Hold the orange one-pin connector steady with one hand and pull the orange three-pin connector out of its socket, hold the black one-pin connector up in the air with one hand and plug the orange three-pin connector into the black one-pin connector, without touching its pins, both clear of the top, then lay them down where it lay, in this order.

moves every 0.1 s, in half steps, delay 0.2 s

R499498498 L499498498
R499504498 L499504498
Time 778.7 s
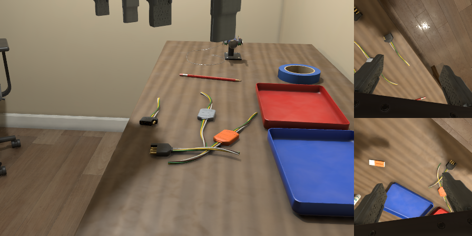C525 R502524358500600500436500577094e471411328 L468535443500600500435500576094e429429411

R499516498e501520502 L499516498e501520502
R499532498e500536500 L499532498e500536500
R499546498e501546502 L499546498e501548502
R499550498e504548505 L499548498e503548503
R499546498e504546505 L499546498e501546502
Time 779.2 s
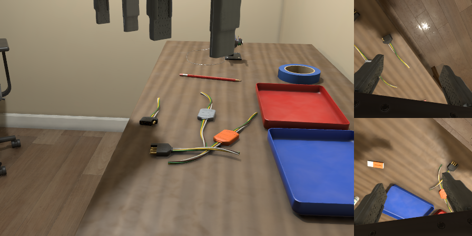C525 R502531358500600500436500577094e472418329 L468541443500600500435500576094e430436411

R499542498e501542502 L499542498e501544502
R499538498e501540502 L499538498e500542500
R499534498e500540500 L496534498e500540500
R499524498e495534494 L497524500e496534498
L499510498
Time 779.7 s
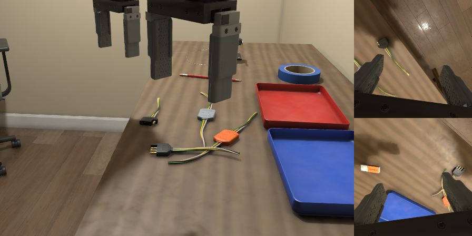C525 R502543358500600500436500577094e472429329 L468553443500600500435500576094e430447411

R497500500
hold
hold
R499500498
R499500498502498499500 L502498499500502500500
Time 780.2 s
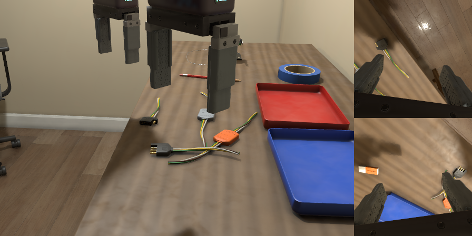C525 R502544358500600500436500577094e471431328 L468555443500600500435500576094e429449411

R500504506503486497500 L508500493502512499500
R502508514505472493493 L515502490502526499493
R505514525508458488500 L525504484502542499500
R508516530510446484492 L534504481503552497495
R507516533510442481500 L536506480505556496500
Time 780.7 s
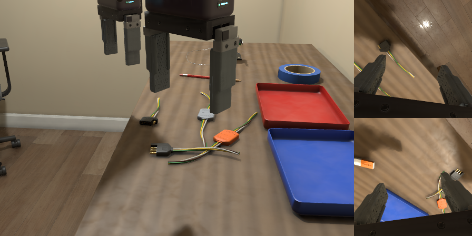C525 R503546361505600504422501563087e471432330 L471555441500600500450500587087e431450409

R506518532509442479495 L536506477503556497495
R507518533507440478500 L537506479504556499500
R507518533505440478495 L538506480506556498495
R509518532503442476500 L536508480506558498500
R509516535502444475496 L536506480504558499495
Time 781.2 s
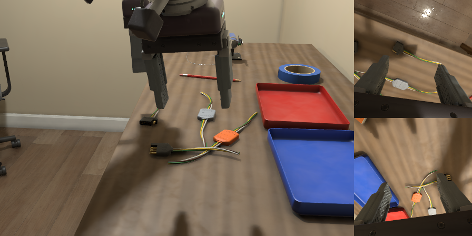C525 R505551370517597516402515514072e471436333 L482557436503600503500497600072e436454405

R507516533501444473500 L537506479504556499500
R507516533501444470495 L536508477506556498495
R508516530500446469500 L536508477507556499500
R508516530497446469495 L536508480506556500495
R510518531495446467500 L537506482506556500500
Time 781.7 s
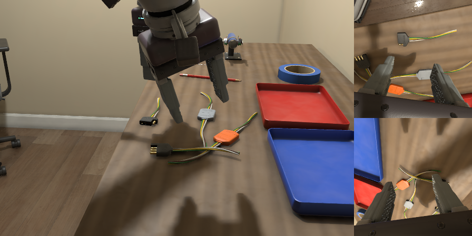C525 R508556379528592527412536469063e467444333 L491560431506600505547493588062e440457402

R510516531494450468495 L534510481507554499496
R508512525494460471500 L528508484507544499500
R506508519495468475500 L521504487504534499500
R504506517496472477500 L518504487503530500500
R506508516496472477500 L519506489504532499500
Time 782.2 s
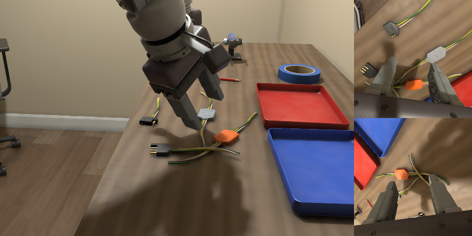C525 R511561387539584538450554432053e460461327 L500562426508599508583489554053e445463398

R507510518495470475500 L522506489506536500500
R507512520494468474500 L522508486506538500500
R507512523491464468500 L528508484507542502500
R508514528489460462500 L530510482507550502500
R509516529488458458500e511528528 L533512483508554501500
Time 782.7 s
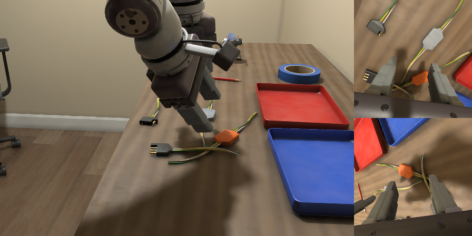C525 R513564392546577544485556418053e460467329 L507565423510599509597489522053e448469396

R510516531486458456500 L534514481510556502500
R510516531484458456500 L533518480510556502500
R512518529482460455500 L533520480510556502500
R512518526482460452500 L533520483510556502500
R514516525481462450500 L527522485511554504500
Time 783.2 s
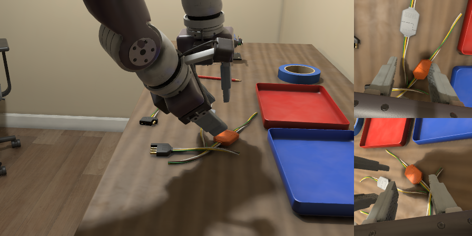C525 R516570400555565553537538415053e463475336 L516569418512599512595492469053e452478392

R514516522482468455500e516534531 L522524486511550504500
R513512518483476462500 L515524490508542503500
R508510512487482469500 L508520493506532500500
R507506508492488478500 L503514497504524499500
R503502503495492488500 L499508498503514500500
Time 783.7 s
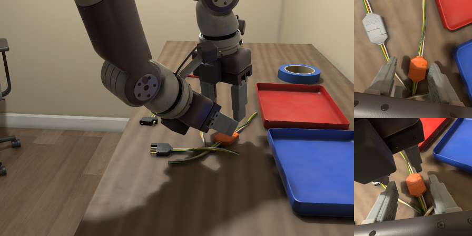C525 R520575406561552559567506426053e465484342 L522576415514598514574499433053e454488389

R501498502498496494500
hold
R499498498
hold
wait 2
R497496500 L496496498
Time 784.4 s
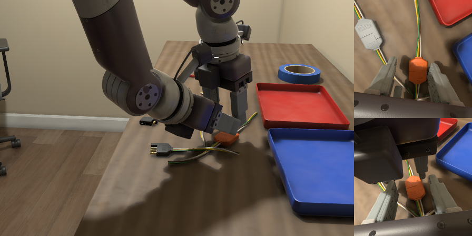C525 R520575406562550560570500428053e466486342 L522577415515598514570500428053e454490389

L496494498
hold
hold
R499500498500500500497
R503510503500500500497
R507522508500502500500
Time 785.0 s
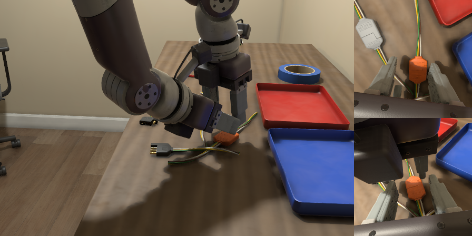C525 R520575406562550560570500428053e466485342 L522577415515598514570500428053e454489389

R507526508
R504522505
R500516500
R498510501
hold
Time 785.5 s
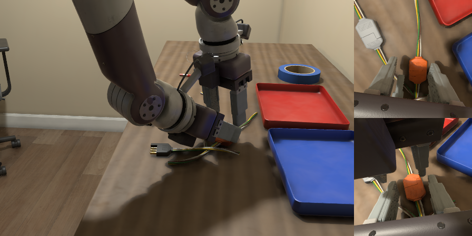C525 R522581408563550560569500428050e467492344 L522577415515598514570500428053e454489389

hold
hold
R499498498502500499460
R499498498502500499460
R499498498500500500460
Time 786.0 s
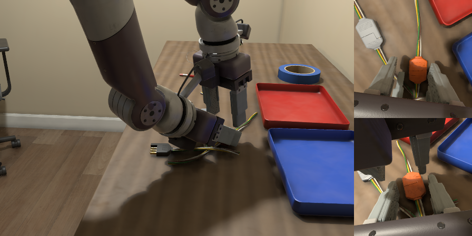C525 R522582408563550560569500428048e467493344 L522577415515598514570500428053e454489389

R499498498500500500490
R499498498500500500490
R499498498500500500490
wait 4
R497486500
R494476500
R482476494
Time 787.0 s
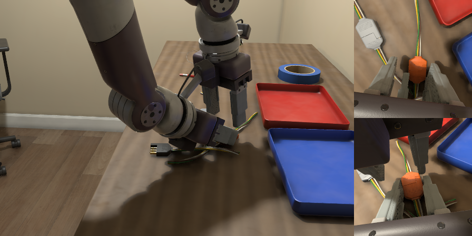C525 R522582408563550560569500428034e467492344 L522577415515598514570500428053e454489389

R469484492
R465496490
R469504492
R475508492
R483504496
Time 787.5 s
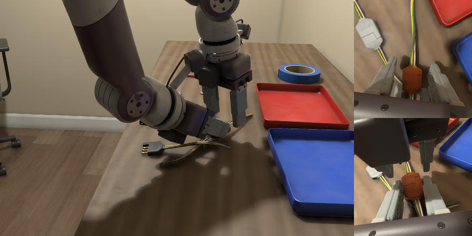C525 R517578407563550560569500428034e464488344 L522577415515598514570500428053e454489389

R490502498
hold
hold
hold
L485506495498494501491
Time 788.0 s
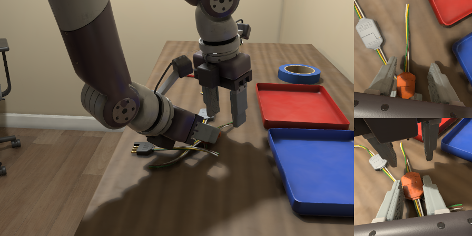C525 R513580406563550560569500428034e462488344 L522577415515598514570500428053e454489389

L475514492497486503500
L475516492498484504500
L482518494500486503500
L489516496498490501500
L494510500498494501500
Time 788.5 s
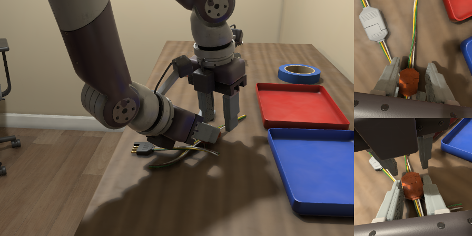C525 R513580406563550560569500428034e462488344 L518580414512598514576500435044e454488389

L497504500
hold
hold
L497496500500500500460
L497496500500500500460
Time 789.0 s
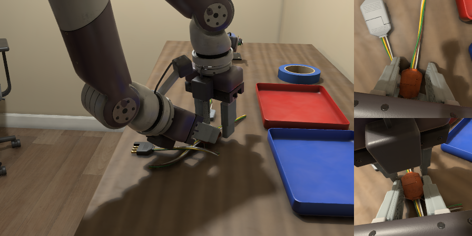C525 R513580406563550560569500428034e462488344 L518582413510598514578501438044e454490389

L499498498500500500461
hold
hold
hold
R495496497
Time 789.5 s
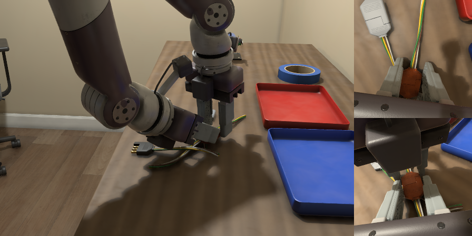C525 R513580406563550560569500428034e462488344 L518582413510599514578501438034e454491389

R493496492498500501500
R493498492498496501500
R493498492498494501500
R493500492498504501500 L500498503
R495500494498512501500
R495500494500502500500
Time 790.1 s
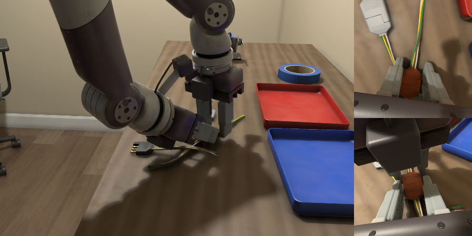C525 R513579405561551561571500429034e462488343 L517582413509599513578501438034e454490389

R496500493500490500500
R496498493498500501500
R495500494498514501500
R495500494500504500500
R496500493500488500500
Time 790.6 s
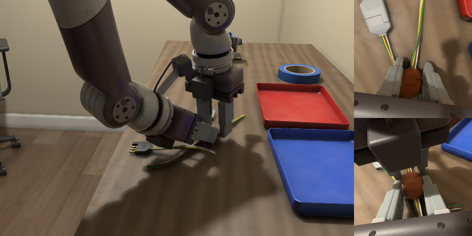C525 R512579405563551558568500426034e461488344 L517582413510599513578501437034e454490389

R498500494498498501500e501500492
R495500494497514500500e488502508
R495500494498504501500e497500500
R498498494500488500500e511498485
R498500494500498500500
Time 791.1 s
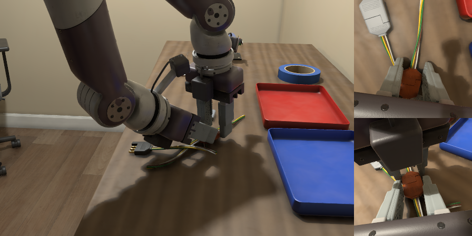C525 R512579405563551559568500427034e461488343 L517582413510599513578501438034e454490389

R498500494498514501500
R496500495498504501500 L498498501502500499500
R498500494500488500500
R498500494500498500500
R496498495497514500500
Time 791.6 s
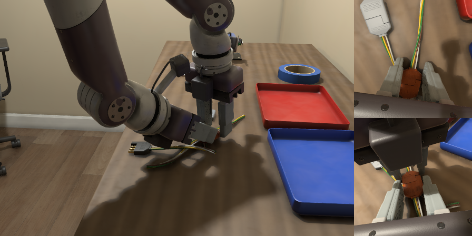C525 R512579405561550561571500429034e462488342 L517582413510599513579500438034e454490389

R496500495497504500500
R498500494500488500500e513498494
R498500494500498500500
R496500495498516501500
R496500495498510501500
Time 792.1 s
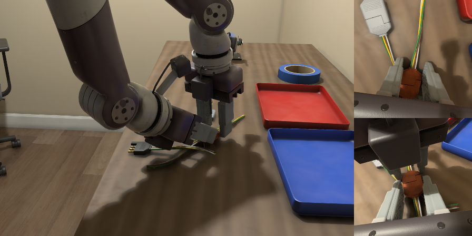C525 R512579405561550561571500430034e462488343 L518582413510599513579500438034e454490389

R499498498500494500471
hold
hold
hold
R500498500
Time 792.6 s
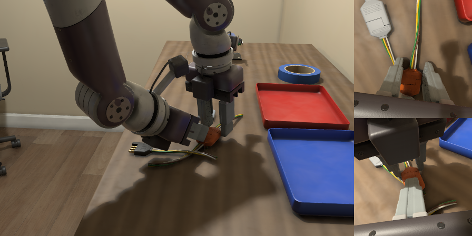C525 R512580404562551559569500427000e461487343 L518582414511598514578500438034e454490389

hold
hold
R497496497500500500540 L499498498
R496496495500500500540
R497496497500500500540
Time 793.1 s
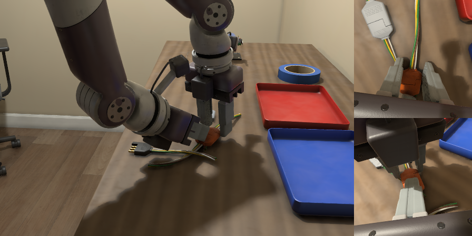C525 R512579404562551559569500427006e461487343 L518582414510598514578501438034e454490389

R497498500500500500510
L499496498500506500500
R501498502 L500492497500510500500
R504498505 L502490496502514499500
R505498506502500499500 L502490496502516499500
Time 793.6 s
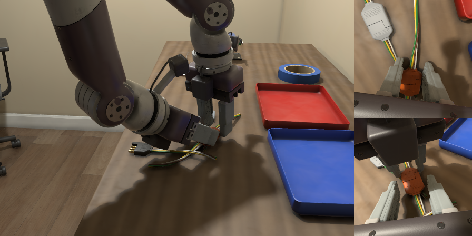C525 R512579404562551559569500427047e461487343 L518582413511599514576501435034e454490389

R507498508 L502490496500512500500
R507498508 L500492497500508500500
R504498505
R500496503500500497500
R498496501
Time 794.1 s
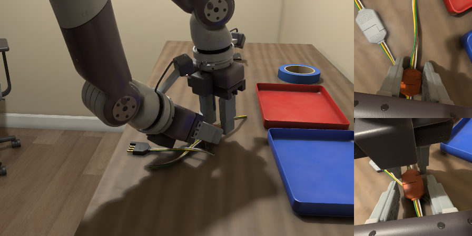C525 R514579406563551559569500427047e462488344 L519580413512598513569501428034e454488389

hold
hold
R499498498500500500460
R499498498500500500460
R499498498500500500460
R497498500500500500490
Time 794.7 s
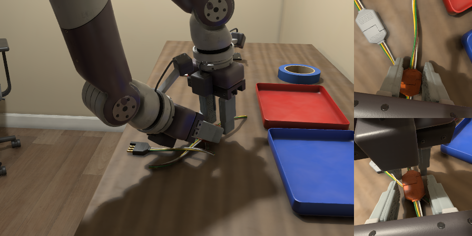C525 R514579406563550559568499427035e462488344 L519580413512598513569501428034e454488389

R497498500500500500490
R497498500500500500490
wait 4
R497498497
R495498494498500501500
R493500492498496501500
R493500492498494501500
R495500494500504503500
R493500495500512503500
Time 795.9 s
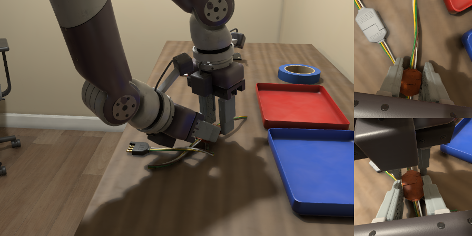C525 R513579406563551559569499428035e462488344 L518580412512598513570501428034e454488389

R495500494500502500500
R495500494499488498500
R496500495498498501500
R496500495500514503500
R495500494500504500500
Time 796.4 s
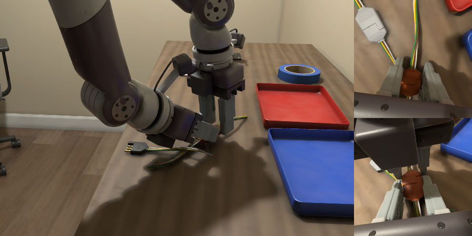C525 R513579406562551560570500429034e462488344 L518580412512599512570501428034e454488389

R498500494499486498500
R498500494498496501500
R496500495500514503500 L500496500500502500500
R496500495498504501500
R496500495499488498500
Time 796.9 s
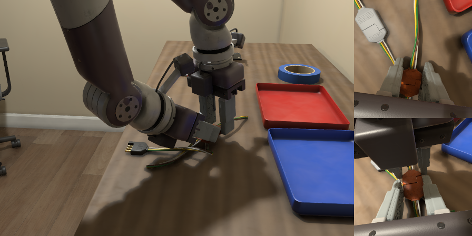C525 R513579406562551560570500428034e462488343 L519580412512598513570501428034e454488389

R498500494499498498500
R495500494498514501500
R496500495498504501500
R496500495497488500500
R498500494500496500500 L498498501
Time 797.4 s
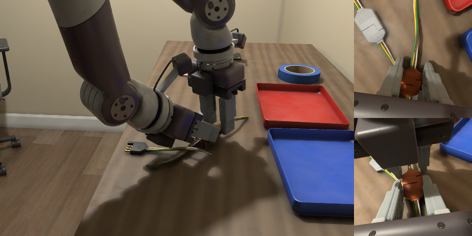C525 R513579406564551557566500425034e461487344 L519580412512599512569501427034e454488389

R496500495501512502500
R496500495498504501500
R498500494497488500500
R498500494499490498500
R496500493500504500500
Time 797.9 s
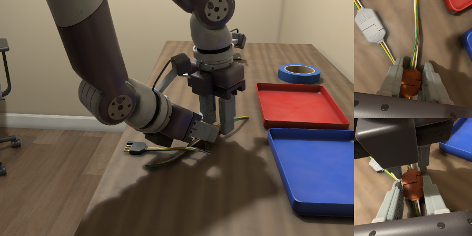C525 R513579406563551559569500427034e462487343 L518580412512599512569500428034e454488389

R496500495
R496500495498504501500
hold
hold
R495500494
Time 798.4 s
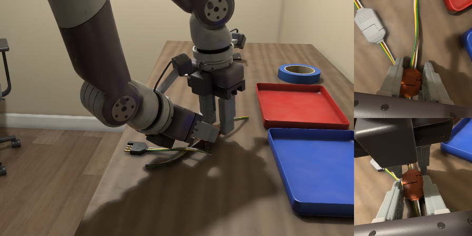C525 R513579405562551559569500428034e462487344 L518580412512599512569500427034e454488389

R493500492
R493500492497496500500
R493500492497492500500
R493500492498504501500
R495500494500516503500
R495500494498504501500
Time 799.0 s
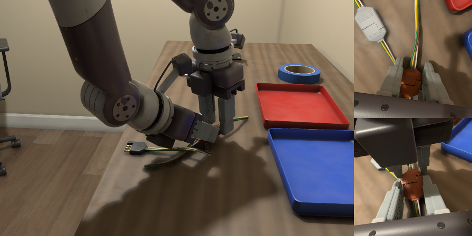C525 R512579405561551561571500429034e462487343 L518580412512599512569500428034e454488389

R493502492497488500500
R493500492498498501500e499502493
R495500494500514503500e488502505
R495500494498502501500e497500500
R495500494499486498500e510498487
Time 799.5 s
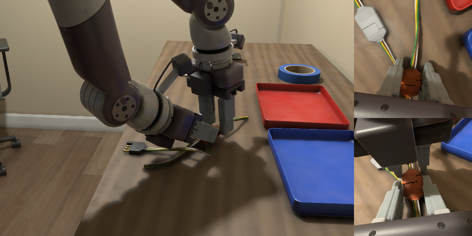C525 R512579405562551559569500428034e462487343 L518580412512599512569500428034e454488389

R495500494499498498500e502500496
R493502492498514501500e489500509
R495500494498504501500
R496500493497486500500 L500496503
R495500494498496501500
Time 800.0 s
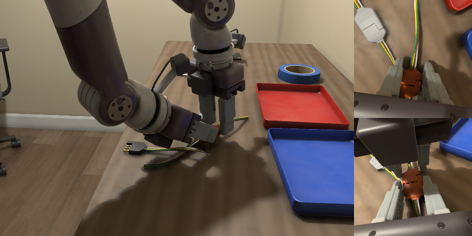C525 R512579405564551557566500425034e461488343 L518580412512599512569501427034e454488389

R495502494500514503500
R495502494498504501500
R495502494497486500500
R495500494498498501500
R495500494500516503500
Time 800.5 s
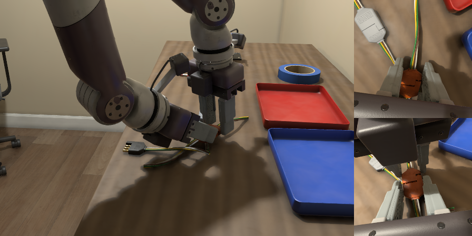C525 R512579405562551559569500427034e461488342 L518580412512599512569500428034e454488389

R495500494498504501500
R496502493496484498500e516496494
R495502494499496498500
R495502494500516503500
R495502494498504501500
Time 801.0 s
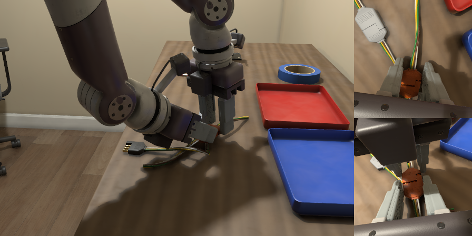C525 R512579405561551561571499429034e462487343 L518580412512599512570500428034e454488389

R496500493497484500500
R496500493497488500500
R496500493498506501500
hold
hold
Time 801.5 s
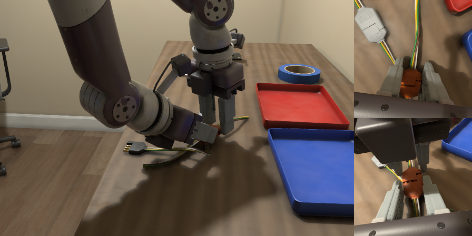C525 R512579404561551561571500429034e462487343 L518580412512599512569500428034e454488389

hold
hold
R500500497500502500500
R502500499502502499510
R500500500502502499509
hold
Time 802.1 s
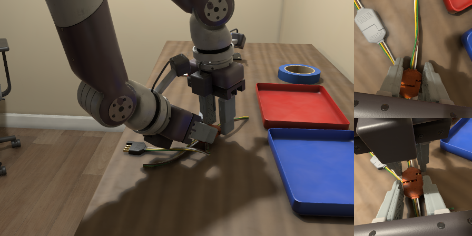C525 R512579405562551559569500428034e461487343 L519580413512599512569500427034e454488389

hold
R500498500
R507498505
R509500508
R505500506
hold
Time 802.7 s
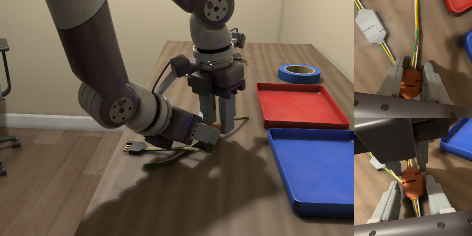C525 R513580405563550559568500427043e462488344 L519580413512598512569500428034e454488389

hold
R497496500500500500460
R497498500500500500460
R500498500500500500465
hold
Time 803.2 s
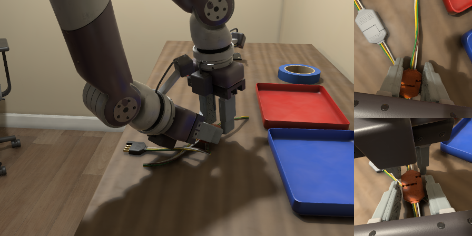C525 R513580406563550559569500427035e462488344 L519580413512598512569500428034e454488389

hold
R499498498
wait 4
R496498495
R492498494498500501500
R492498494497494500500
R493498492497492500500
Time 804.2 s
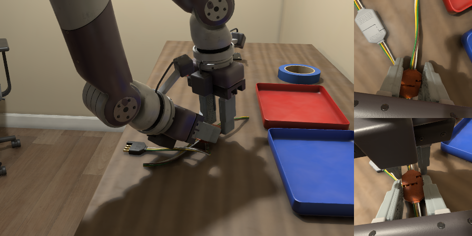C525 R513580406563551559569500427035e462488344 L518580412512599512569500428034e454488389

R495500494498504501500
R493500495501516502500
R493500495500504500500
R495498494499488498500
R498498494498498501500
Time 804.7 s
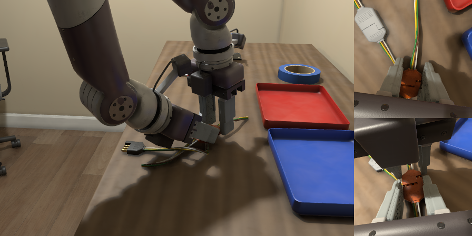C525 R513580406563551558567500426035e461488344 L518580412511599512569500428034e454488389

R496498495500514503500
R495500494500502500500
R495500494499484498500
R496498495500498500500
R496498495500518503500
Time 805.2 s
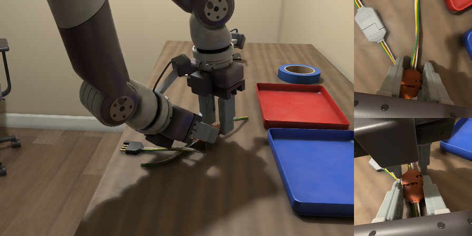C525 R513580406561551561571500429035e462488343 L518580412512599512570500428034e454488389

R495500494498504501500
R495500494499484498500
R496498495499498498500
R496498495501518502500
R495500494500504500500
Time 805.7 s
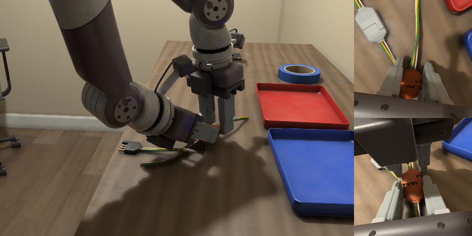C525 R513580406562551560569500428034e462488344 L518580412512599512569500428034e454488389

R495500494497484500500
R498498494498496501500
R496498495501516502500
R495500494500504500500
R495500494499484498500
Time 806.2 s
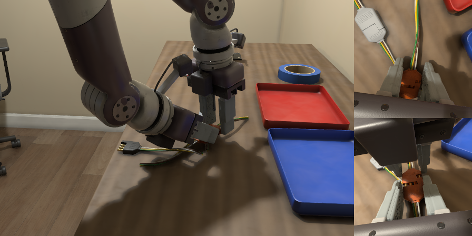C525 R513580405563551559568500427034e462488343 L519580412512599512569501428034e454488389

R496498495499498498500
R496498495500518503500
R495500494498504501500
R495500494499482498500
R496500493499488498500
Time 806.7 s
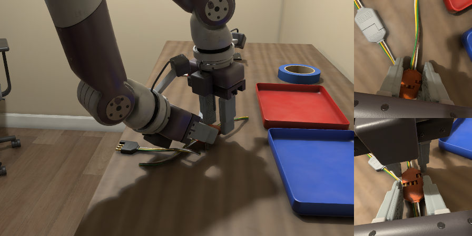C525 R512580405563551558567500426034e461488344 L518580412512599512569500428034e454488389

R496500493498506501500
R495500494498510501500
hold
R496500495500502500500
hold
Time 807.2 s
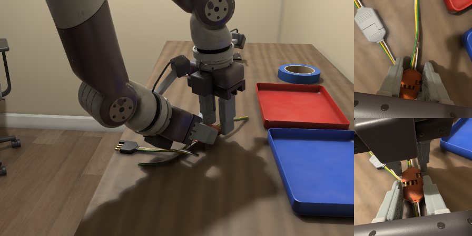C525 R512580405563551559569500427034e461488344 L518580412512599512569500428034e454488389

R496498495
R493496495498500501500
R491498492497500503500
R491496492495500504500
R493492492492500507500
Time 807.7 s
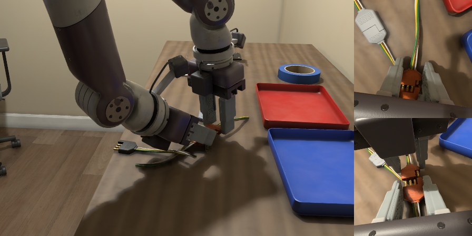C525 R511580404562553558568500427034e461487343 L519580413512598512569500428034e454488389

R495484494491500511500
R493478495489500512500
R495476497489500509500
R497482497492500507500
R499490498
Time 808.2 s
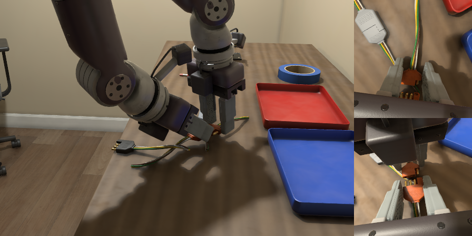C525 R509576402557562553568499427034e461479343 L519580413512598512569500428034e454488389

hold
hold
R503500495502502499500 L499500498
R509502489 L499504498
R517506486502504499500e507514489 L497508500e500508500
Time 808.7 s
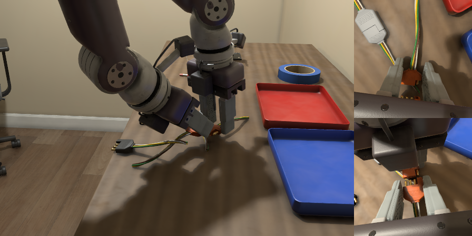C525 R510575402557564552568499427034e461477342 L519580413512598512569500428034e454488389

R523508480502506499500 L497510500
R526510475502508496500 L497510500
R530508474502508496500 L499508498
R531510471503510497500
R531508471503510497500e523508502 L496504498
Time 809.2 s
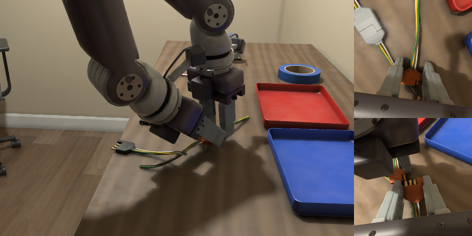C525 R516578396561562550564499423034e464481340 L519583413512598512569500428034e454491389

R531506471502508496500e525504505 L497502500
R532504473502508496500e521506497
R529502475503508497500e516508491
R523500478503506497500e512506490
R515498484500504497500e508506491 Le499504498
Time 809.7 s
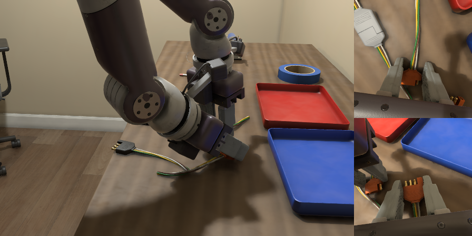C525 R525580389566559547558500418034e469483339 L519584413512599512569500428034e454492389

R511498488500504497500
R505496493
hold
hold
R498498501
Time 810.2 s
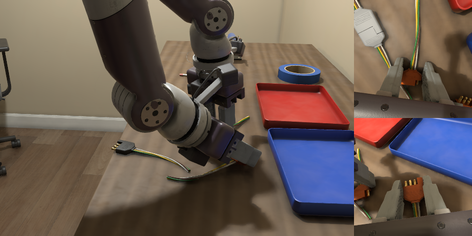C525 R528580386568558545556500417034e470484337 L519584413512598512569500428034e454492389

L497498500500500500510
R500490497501500502500
R502482493500500503500
R504472489498502504500 L496488498
R505468485497502505500 L492476497500498500500
R508464482497502505500 L485466495499490498500
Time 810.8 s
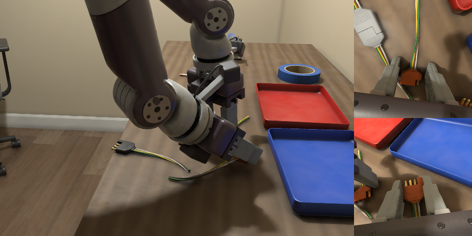C525 R529578386567559545556500417034e470480336 L519584413512599512569501428044e454491389

R507466481497504503500 L474464491496480498500
R504472483497504503500 L464466489493462498503
R504476486497502503500 L457472487490444498508
R504482489 L453478485490436498500
R502486493498500501500 L451484486489436499500
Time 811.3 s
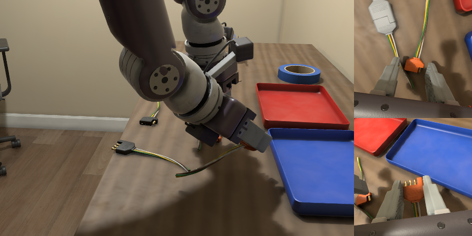C525 R531570381566562542554500416034e470472332 L513576411511599511583497444052e452476389

R499492496 L450488485489436499500
L450492485490434501500
L450494485490436501500
L449498483490436501500
L449500483493436501500
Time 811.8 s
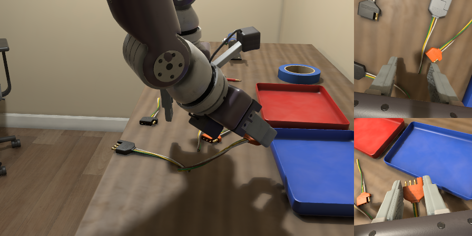C525 R531568380565563541554500416034e470470332 L500573407508599508600492501052e449465388

L450502485493436501500
L450504485491436502500
L450506485493436504500
L452510483494436502500
L453514485494438502500
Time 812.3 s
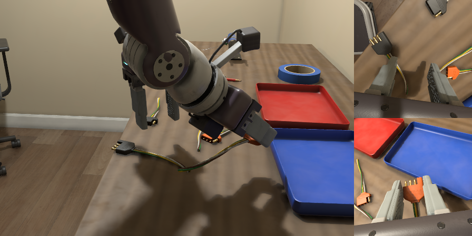C525 R531568380565563541554500416034e470470332 L488573403504600504581495558052e446460388

L460514487495446504500
L471514491495456504500
L482514494497468503500
L489514496498478501500
L495506497500490500500
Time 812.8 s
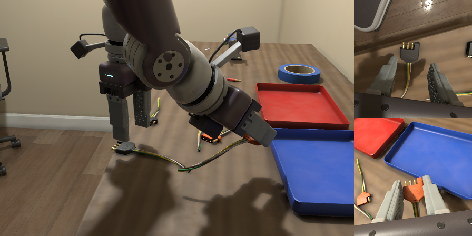C525 R531568380565563541554500416034e470470332 L478578399500600501544499590052e445460389

hold
L497498500500500500500
hold
hold
hold
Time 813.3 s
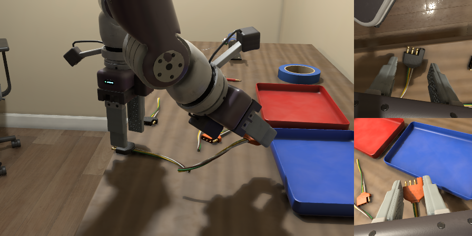C525 R531568380565563541554500416034e470470332 L477579399500600500537500593052e445461389

L494510500500500500494
L492520499499502498500
L492524499
L494520500
L494514500500502500500
L496510498
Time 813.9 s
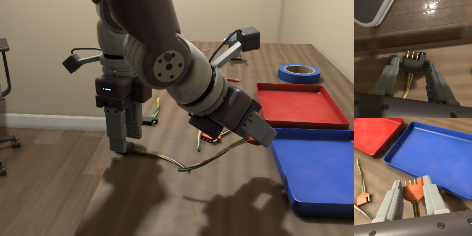C525 R531568380565563541554500416034e470470332 L476583399500600500538500592046e446464390

L497504500
hold
L500498500500500500460
L499498498500500500460
L499498498500500500460
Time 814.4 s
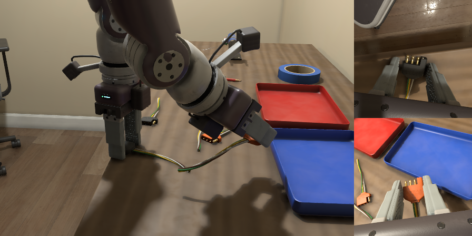C525 R531568380565563541554500416034e470470332 L475585399500600500539500592046e446466390

L497498500500500500490
L497498500500500500490
L497498500500500500490
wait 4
L506494498502496499500
L514488498502492499500
L527486495500488500500
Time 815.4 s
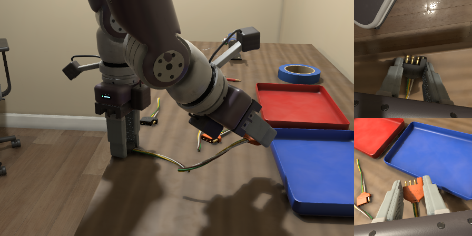C525 R531568380565563541554500416034e470470332 L475585399500600500539500592034e446466390

L539488493500486500500
L547494494499484498500
L546500492499484498500
L537506494502486499500
L527508495502488499500
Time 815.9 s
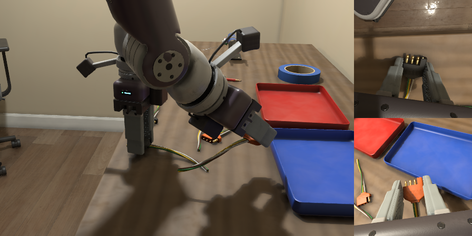C525 R531568380565563541554500416034e470470332 L485583398500600500527500596034e449468387

L516506497500492497500
L507504499
L503502500500498500500
hold
hold
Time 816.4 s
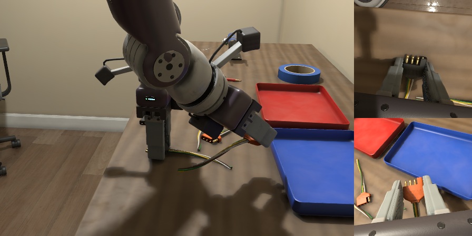C525 R531568380565563541554500416034e470470332 L491585397501600500519500598034e451472386

hold
L497498500500500500511
hold
hold
hold
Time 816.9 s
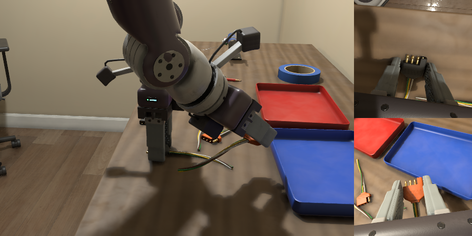C525 R531568380565563541554500416034e470470332 L491585397500600500519500598045e451472386

L497494500
L498484501
L497474508502504499500
L494466518502508499500
R489498496500498500500 L492464525500522500506
R475496492500496500500e497488503 L492468533500542500500e495488512
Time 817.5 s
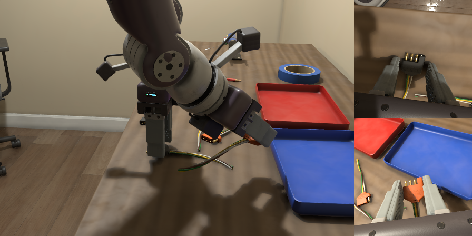C525 R531568380565563541554500416034e470470332 L491582398501600501521499598045e449468387

R453494491500492500500e490480503 L490478540501556502500e490488522
R433494492497488500500 L491482545503560500500
R415498499496484498500e474480512 L488488544503560500500e495498512
R406498510496480498500 L488492544503560500500
R400496525497480497500 L489494546503560500500
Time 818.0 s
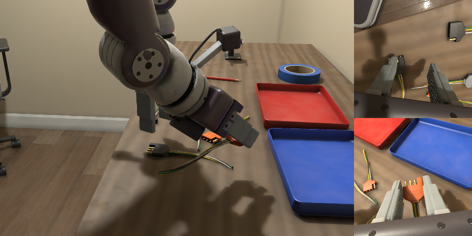C525 R522567378563564544558499419034e467466332 L489575407501600501556499583051e447465392

R403500538497480497500 L491496545503560500500
R408500550497478497500 L491498545503560500500
R413502558497478497500 L489502546504558502500
R420502566499480496500 L491506545504558502500
R426502574502480496500 L491508545503560503500
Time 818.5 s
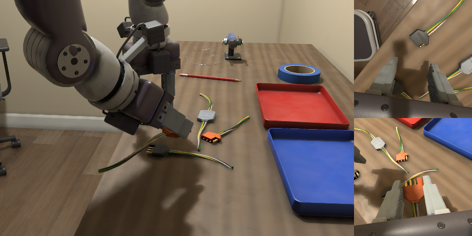C525 R495567388556563554573494432034e453464339 L487575421501600503594498535051e444466400

R435504574500480497500 L491512539503556503500
R446504570499482496500 L492514531503546500500
R460502558500486497500 L494512521503536500500
R471500543500490497500 L496510511503526500500
R484500527502494499500 L500506503502516499500
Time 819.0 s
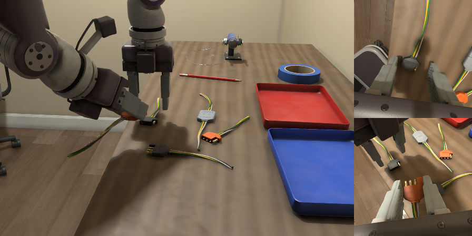C525 R478568406549562562582490444034e445468347 L484578431501600504599499487051e443470405

R493500511502496499500 L499504498500506500500
hold
hold
hold
hold
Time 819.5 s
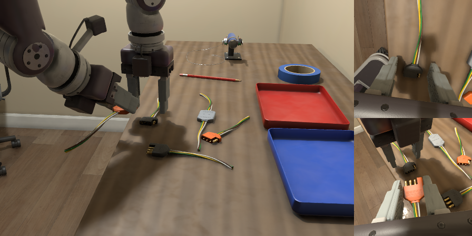C525 R476569411547561564585489448034e444469348 L484580432501600504597500477051e443472406

hold
R499498498 L500498497
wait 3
L502508499500500500493
L503518497502502499500
L503520497
L500518497
L499512498
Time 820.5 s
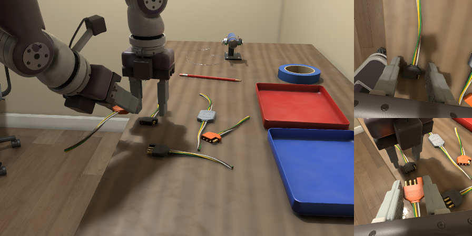C525 R476569411547561564585489448034e444469348 L485582432502600505597500476044e444474406

L499506498
hold
L500500500501500502500
L500498500501500502460
L500498497500500500460
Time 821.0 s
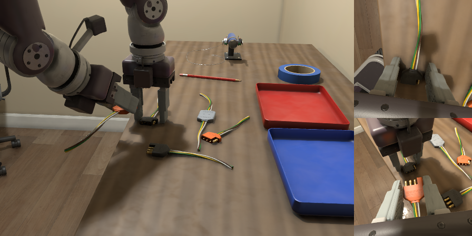C525 R475569411547561564585489448034e444469348 L485585432502600505597500476044e444477406

L499498498502500499460
L499498498502500499490
L499498498500500500490
L499498498500500500490
hold
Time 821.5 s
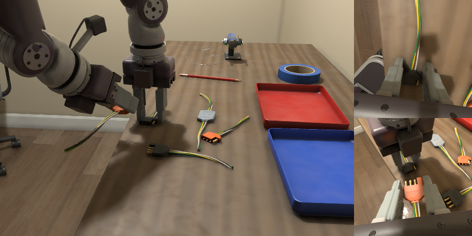C525 R476569411547561564585489448034e444469348 L485585432501600505597500476034e444476406

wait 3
R501498502 L500486497500504500500
R504498505 L500472497499508498500
R505498509 L503458497496520493500
R509498513 L505448496494530490500
R515498524 L506450495495530491500
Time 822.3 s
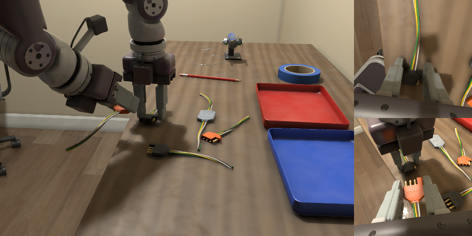C525 R476569412547561564585490448034e445470349 L485582432503600505596498472034e443472406

R519498531 L505458496496526493500
R520500530 L505468496498518494500
R515498524 L503478497499510496500
R508496512
hold
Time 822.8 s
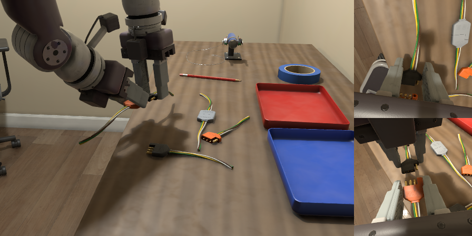C525 R481569420547561564585489448034e447472352 L487571431511599500587490451034e440463406

hold
hold
hold
R503498503500498503500
R505496506
R505496506
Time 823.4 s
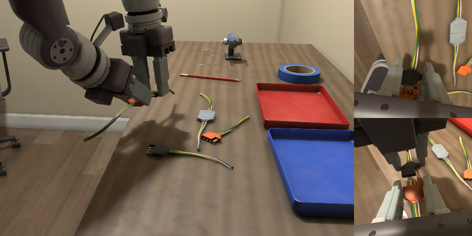C525 R481569421547561564585490448034e448472352 L487570432512599500586490450034e439463406

R504498505500498500500
R503500503
hold
R500496500
R500494500
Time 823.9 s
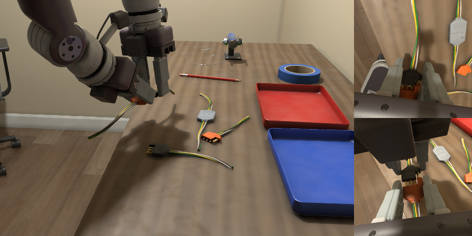C525 R483569423545562564586490449034e449472352 L487570432512599500586490450034e439463406

R500496500
R500498500
R501498502
R501498502
hold
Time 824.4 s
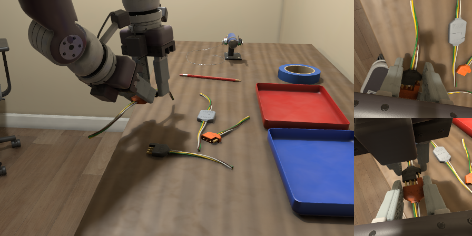C525 R483568423545562564586490449034e449472352 L487570432512599500586490450034e439463406

hold
R500498500
hold
hold
hold
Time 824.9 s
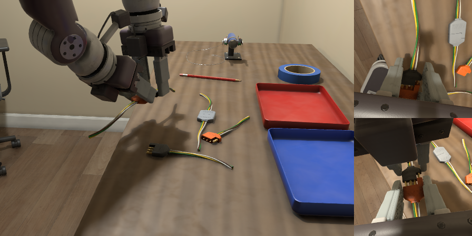C525 R483568423545562564586490449034e449472352 L487570432512599500586490450034e439463406

R503498503
R504498505502498499500
R504498505502492499500
R504498505502490499500
R502498506503506500500
R500498506504520499500 L496496493
R501498504502504499500
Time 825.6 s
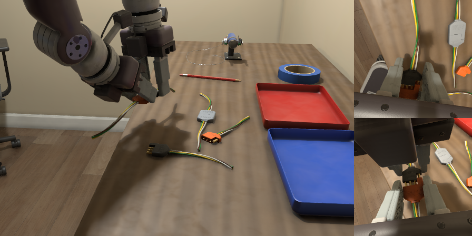C525 R484569424543562566588490453034e450473352 L488570432512599501586489450034e440463406

R503496503500484500500
R504496505503496500500
R502496506504516499500
R500498506502504499500
R501498504500484500500e515504484
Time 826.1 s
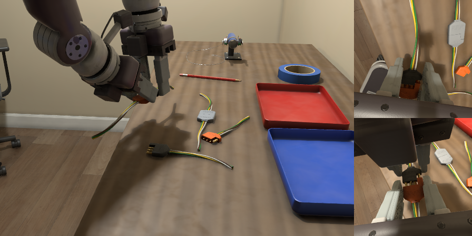C525 R484569424544561566586491451034e450473352 L488570432512599501586490450034e439463406

R502496506500496500500
R501496504502516499500
R501496504502502499500
R501498504502482499500 L495500494
R502496506502496499500
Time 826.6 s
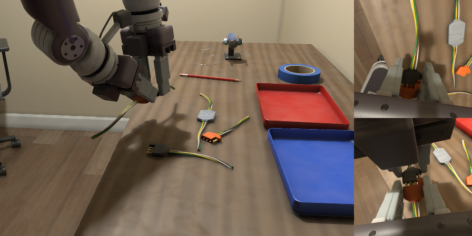C525 R484569424547561563584490446034e448473353 L488570432512599501586490450034e439463406

R501496504503516500500
R501496504503504500500
R503498503500484500500
R503498503502496499500
R501496504503516497500
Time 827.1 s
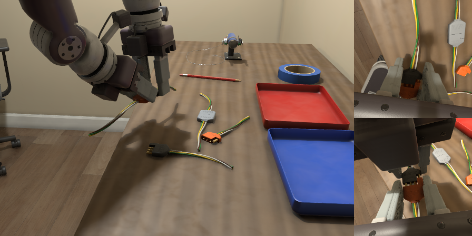C525 R484569425545561565586491449034e450474351 L487570432512599500586490450034e439463406

R501498504502504499500
R501498504500484500500
R501496504501496502500
R500496503503516500500
R500498503502504499500
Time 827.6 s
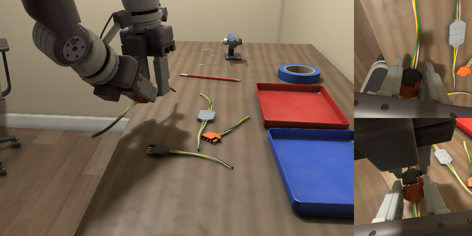C525 R484569425544561566587490451034e450474351 L487570432513599500586489451034e439463406

R503498503500482500500
R503496503500496500500
R500496503503518497500
R498498504503512497500
R500498503500494500500
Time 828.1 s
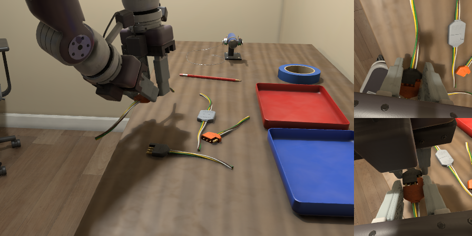C525 R484569425544562565586491450034e450474351 L488570432512599501586490450034e439463406

hold
hold
R501498502503498500500
hold
hold
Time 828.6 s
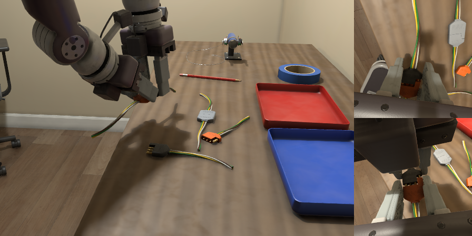C525 R484569425546561564585490448034e449474352 L487570432512599500586490451034e439463406

R501496504502498499500
R502496506502492499500
R504496507502488499500
R504496507503504500500
R501496507504518499500
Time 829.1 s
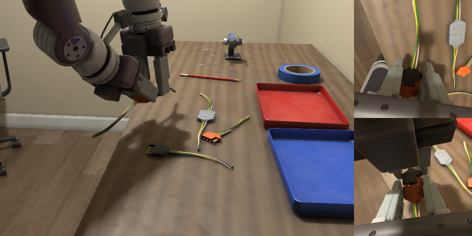C525 R484569425544561566587490451034e450474351 L488570432512599501586490451034e439463406

R500496506502504499500
R501496504500484500500
R504496505503496500500
R502496506504514499500
R502498506502504499500
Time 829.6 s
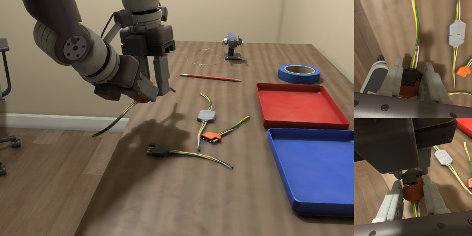C525 R484569425544561566587490451034e450474352 L488570432513599501586489451034e439463406

R502496506500486500500
R502496506502496499500
R501496504504514499500
R501498504503502500500e499510498 Le501502502
R502496506500486500500e514506485
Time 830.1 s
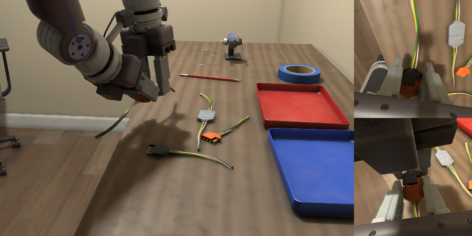C525 R484569425546561565585490449034e449474352 L488570432512599501586490450034e439463406

R502496506502496499500
R502496506503514497500
R502496506502502499500
R502496506500486500500
R502496506503496500500
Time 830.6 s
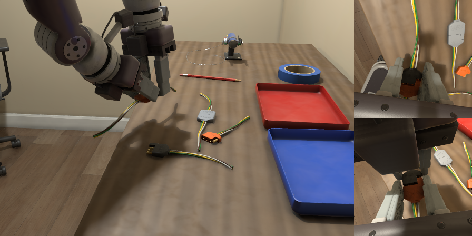C525 R484569426547561563584490447034e449475352 L488570432512599501586490449034e439463406

R501496504504514499500
R501498504503502497500
R502496506502486499500
R502496506502496499500
R502496506503514500500
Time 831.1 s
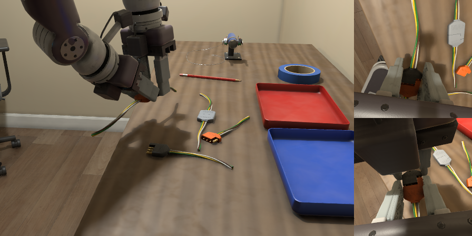C525 R484569426547561564585490448034e449475351 L488570432513599501586490450034e439463406

R502498506503504500500
R502496506502486499500
R502496506502496499500
R502496506502514499500
R501496504503502500500
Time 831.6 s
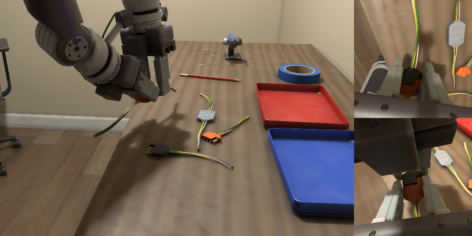C525 R485569426544561566587490451034e450475351 L488570432513599501586489451034e439463406

R502498506503484500500
R502496506502490499500
R501496504502504499500
hold
R501496504502504499500
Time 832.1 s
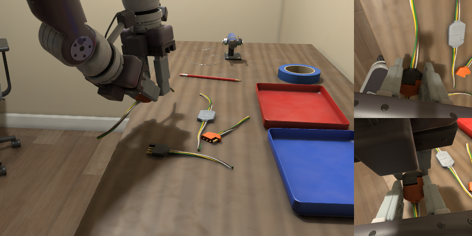C525 R485569426544561566587490451034e450475351 L488570432512599501586490450034e439463406

hold
hold
hold
hold
hold
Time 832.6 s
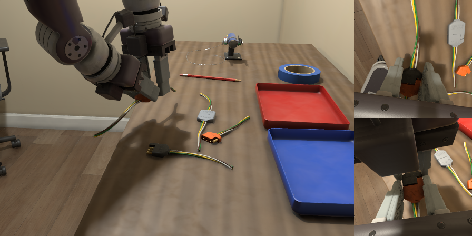C525 R485569426545561565586490449034e449475351 L488570432512599501586490450034e439463406

R502496506503494500500
R504496507503490500500
R504496507503504497500
R502496506503516497500
R501496507502502499500
R502496506500486500500
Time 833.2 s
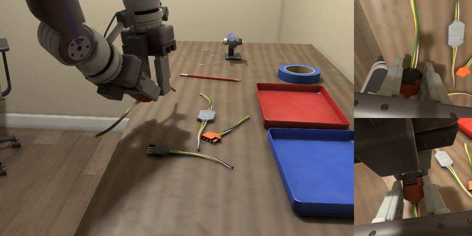C525 R485569426546561565585490449034e450475351 L488570432512599501586490450034e439463406

R504496505503498500500
R502496506504514499500
R502496506503502497500
R502496506502486499500
R502496506502498499500
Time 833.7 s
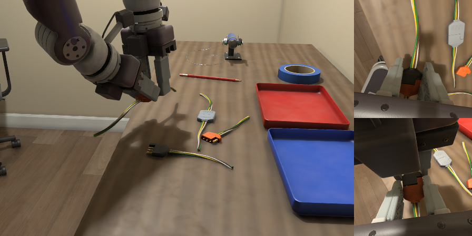C525 R485569426546561565585490448034e449475351 L488570432513599501586489450034e439463406

R502496506504514499500
R502496506503504500500
R502496506500486500500
R502496506502496499500
R502496506504512499500
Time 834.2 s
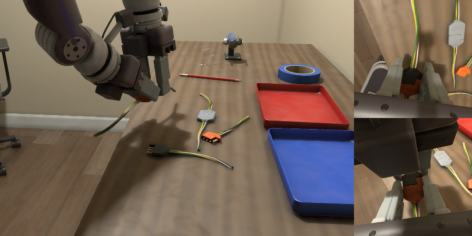C525 R485569426545561565585491449034e449475351 L488570432513599501586489450034e439463406

R502496506503502500500
R502496506502488499500e511508485 Le501502502
R502496506502498499500
R502496506504512499500
R502496506502502499500
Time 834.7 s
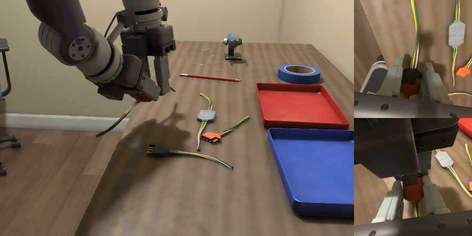C525 R485569426545561565586490450034e450476350 L488570432513599501586490450034e439463406

R502496506502488499500
R502496506502496499500
R502496506503510500500
R502496506503504500500
R502496506502492499500
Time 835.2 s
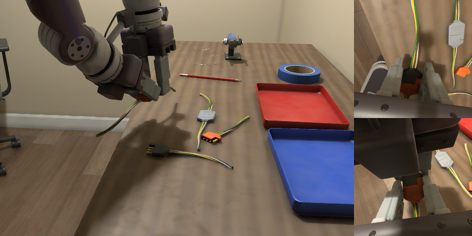C525 R485569426546561564585491448034e449476351 L488570432512599501586490450034e439463406

R504496507502496499500
R502496506504506499500
R502496506504504499500
R502496506502496499500
hold
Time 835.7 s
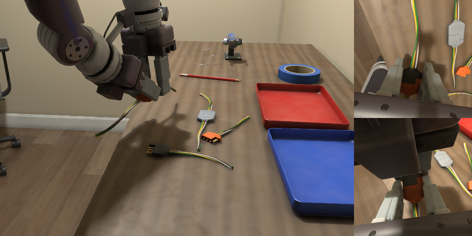C525 R485569426546561565585491449034e449476351 L488570432513599501586490450034e439463406

R502496506502500499500
hold
hold
R500498503505500506500 L495502491499500508500
R499502498508502512500 L495504491503500513500
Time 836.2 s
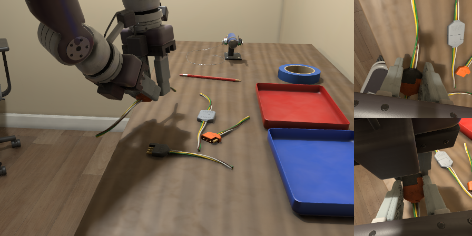C525 R485569426545561565586490449034e450476350 L488570432513599501586489450034e439463406

R500510497508500512500 L496512493505500512500
R499520498505500509500 L498522494505498509500
R499530498504500507500 L496532495504500507500
R498534501 L496536495
R498534501 L496538495
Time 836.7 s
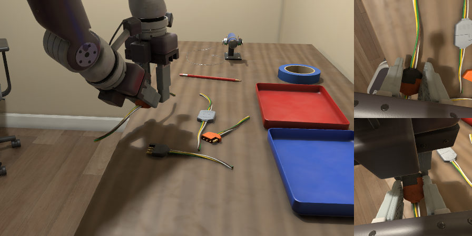C525 R485572426540562567586500449034e451478349 L487574432504600504586499450034e442467405

R498530501 L496534495
R498524501 L496528495
R500516500 L496520495
R500510500 L496514495
R500506500 L497508497
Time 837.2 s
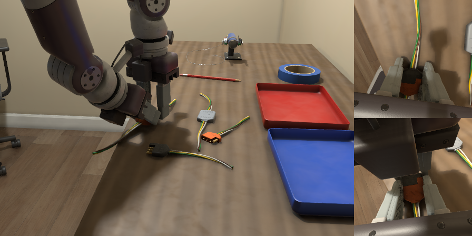C525 R484582426539562567586501449034e452487350 L487583432503600505586500450034e444475405

hold
hold
hold
R500496500503500500511 L497500497500500500511
hold
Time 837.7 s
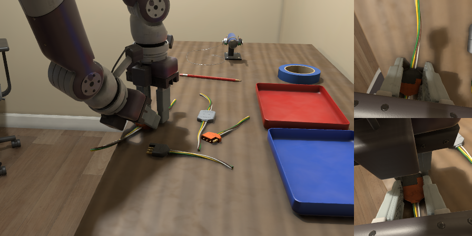C525 R484583426540562567586501449034e452488351 L487584432503600505586500450034e444476405

hold
hold
R496488495 L500488497
R494466490 L500470497
R487442479500500500511 L500444500502500499511
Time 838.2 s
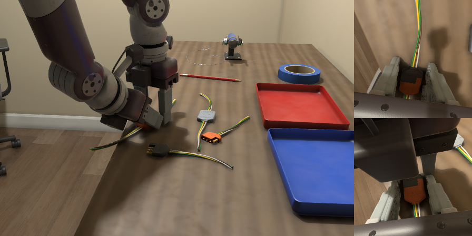C525 R484582426539562568586501449045e452487350 L487584431503600505586500450045e444476405

R480420464 L501424502503500495500
R475418456 L503418503505500490500
R475432456e486426475 L503428503503500492500e488464495
R479452463 L503444503503500495500
R485466473 L503460503
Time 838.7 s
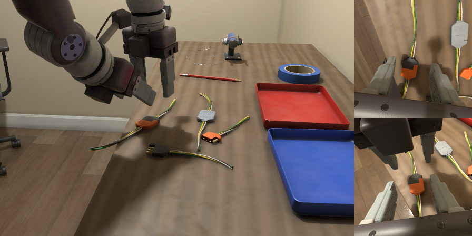C525 R479564417539561568586502449056e448469342 L488566432509599508586496450056e439461403

R492480481 L501474502502500499500
Re500486506
hold
L500500500
R497500497
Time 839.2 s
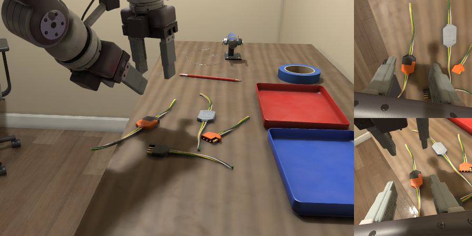C525 R477559413539562568586501449056e447463340 L488560433510599509586496450056e438457402

hold
hold
hold
hold
hold
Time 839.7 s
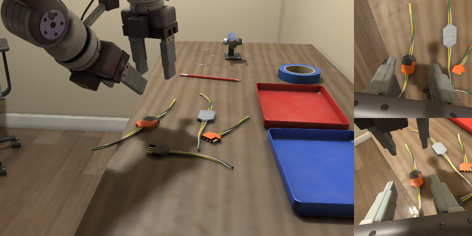C525 R477559413539562568586501449056e447463341 L488561433510599509586496450056e438457402

hold
hold
hold
hold
hold
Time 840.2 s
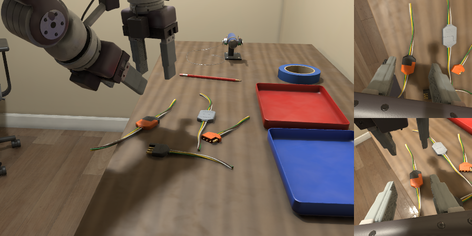C525 R477559413539562568586501449056e447463341 L488561433510599509586496450056e438457402

hold
hold
hold
hold
hold
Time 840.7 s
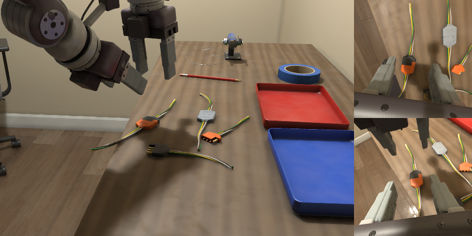C525 R477559413539562568586501449056e447463341 L488561433510599509586496450056e438457402

done
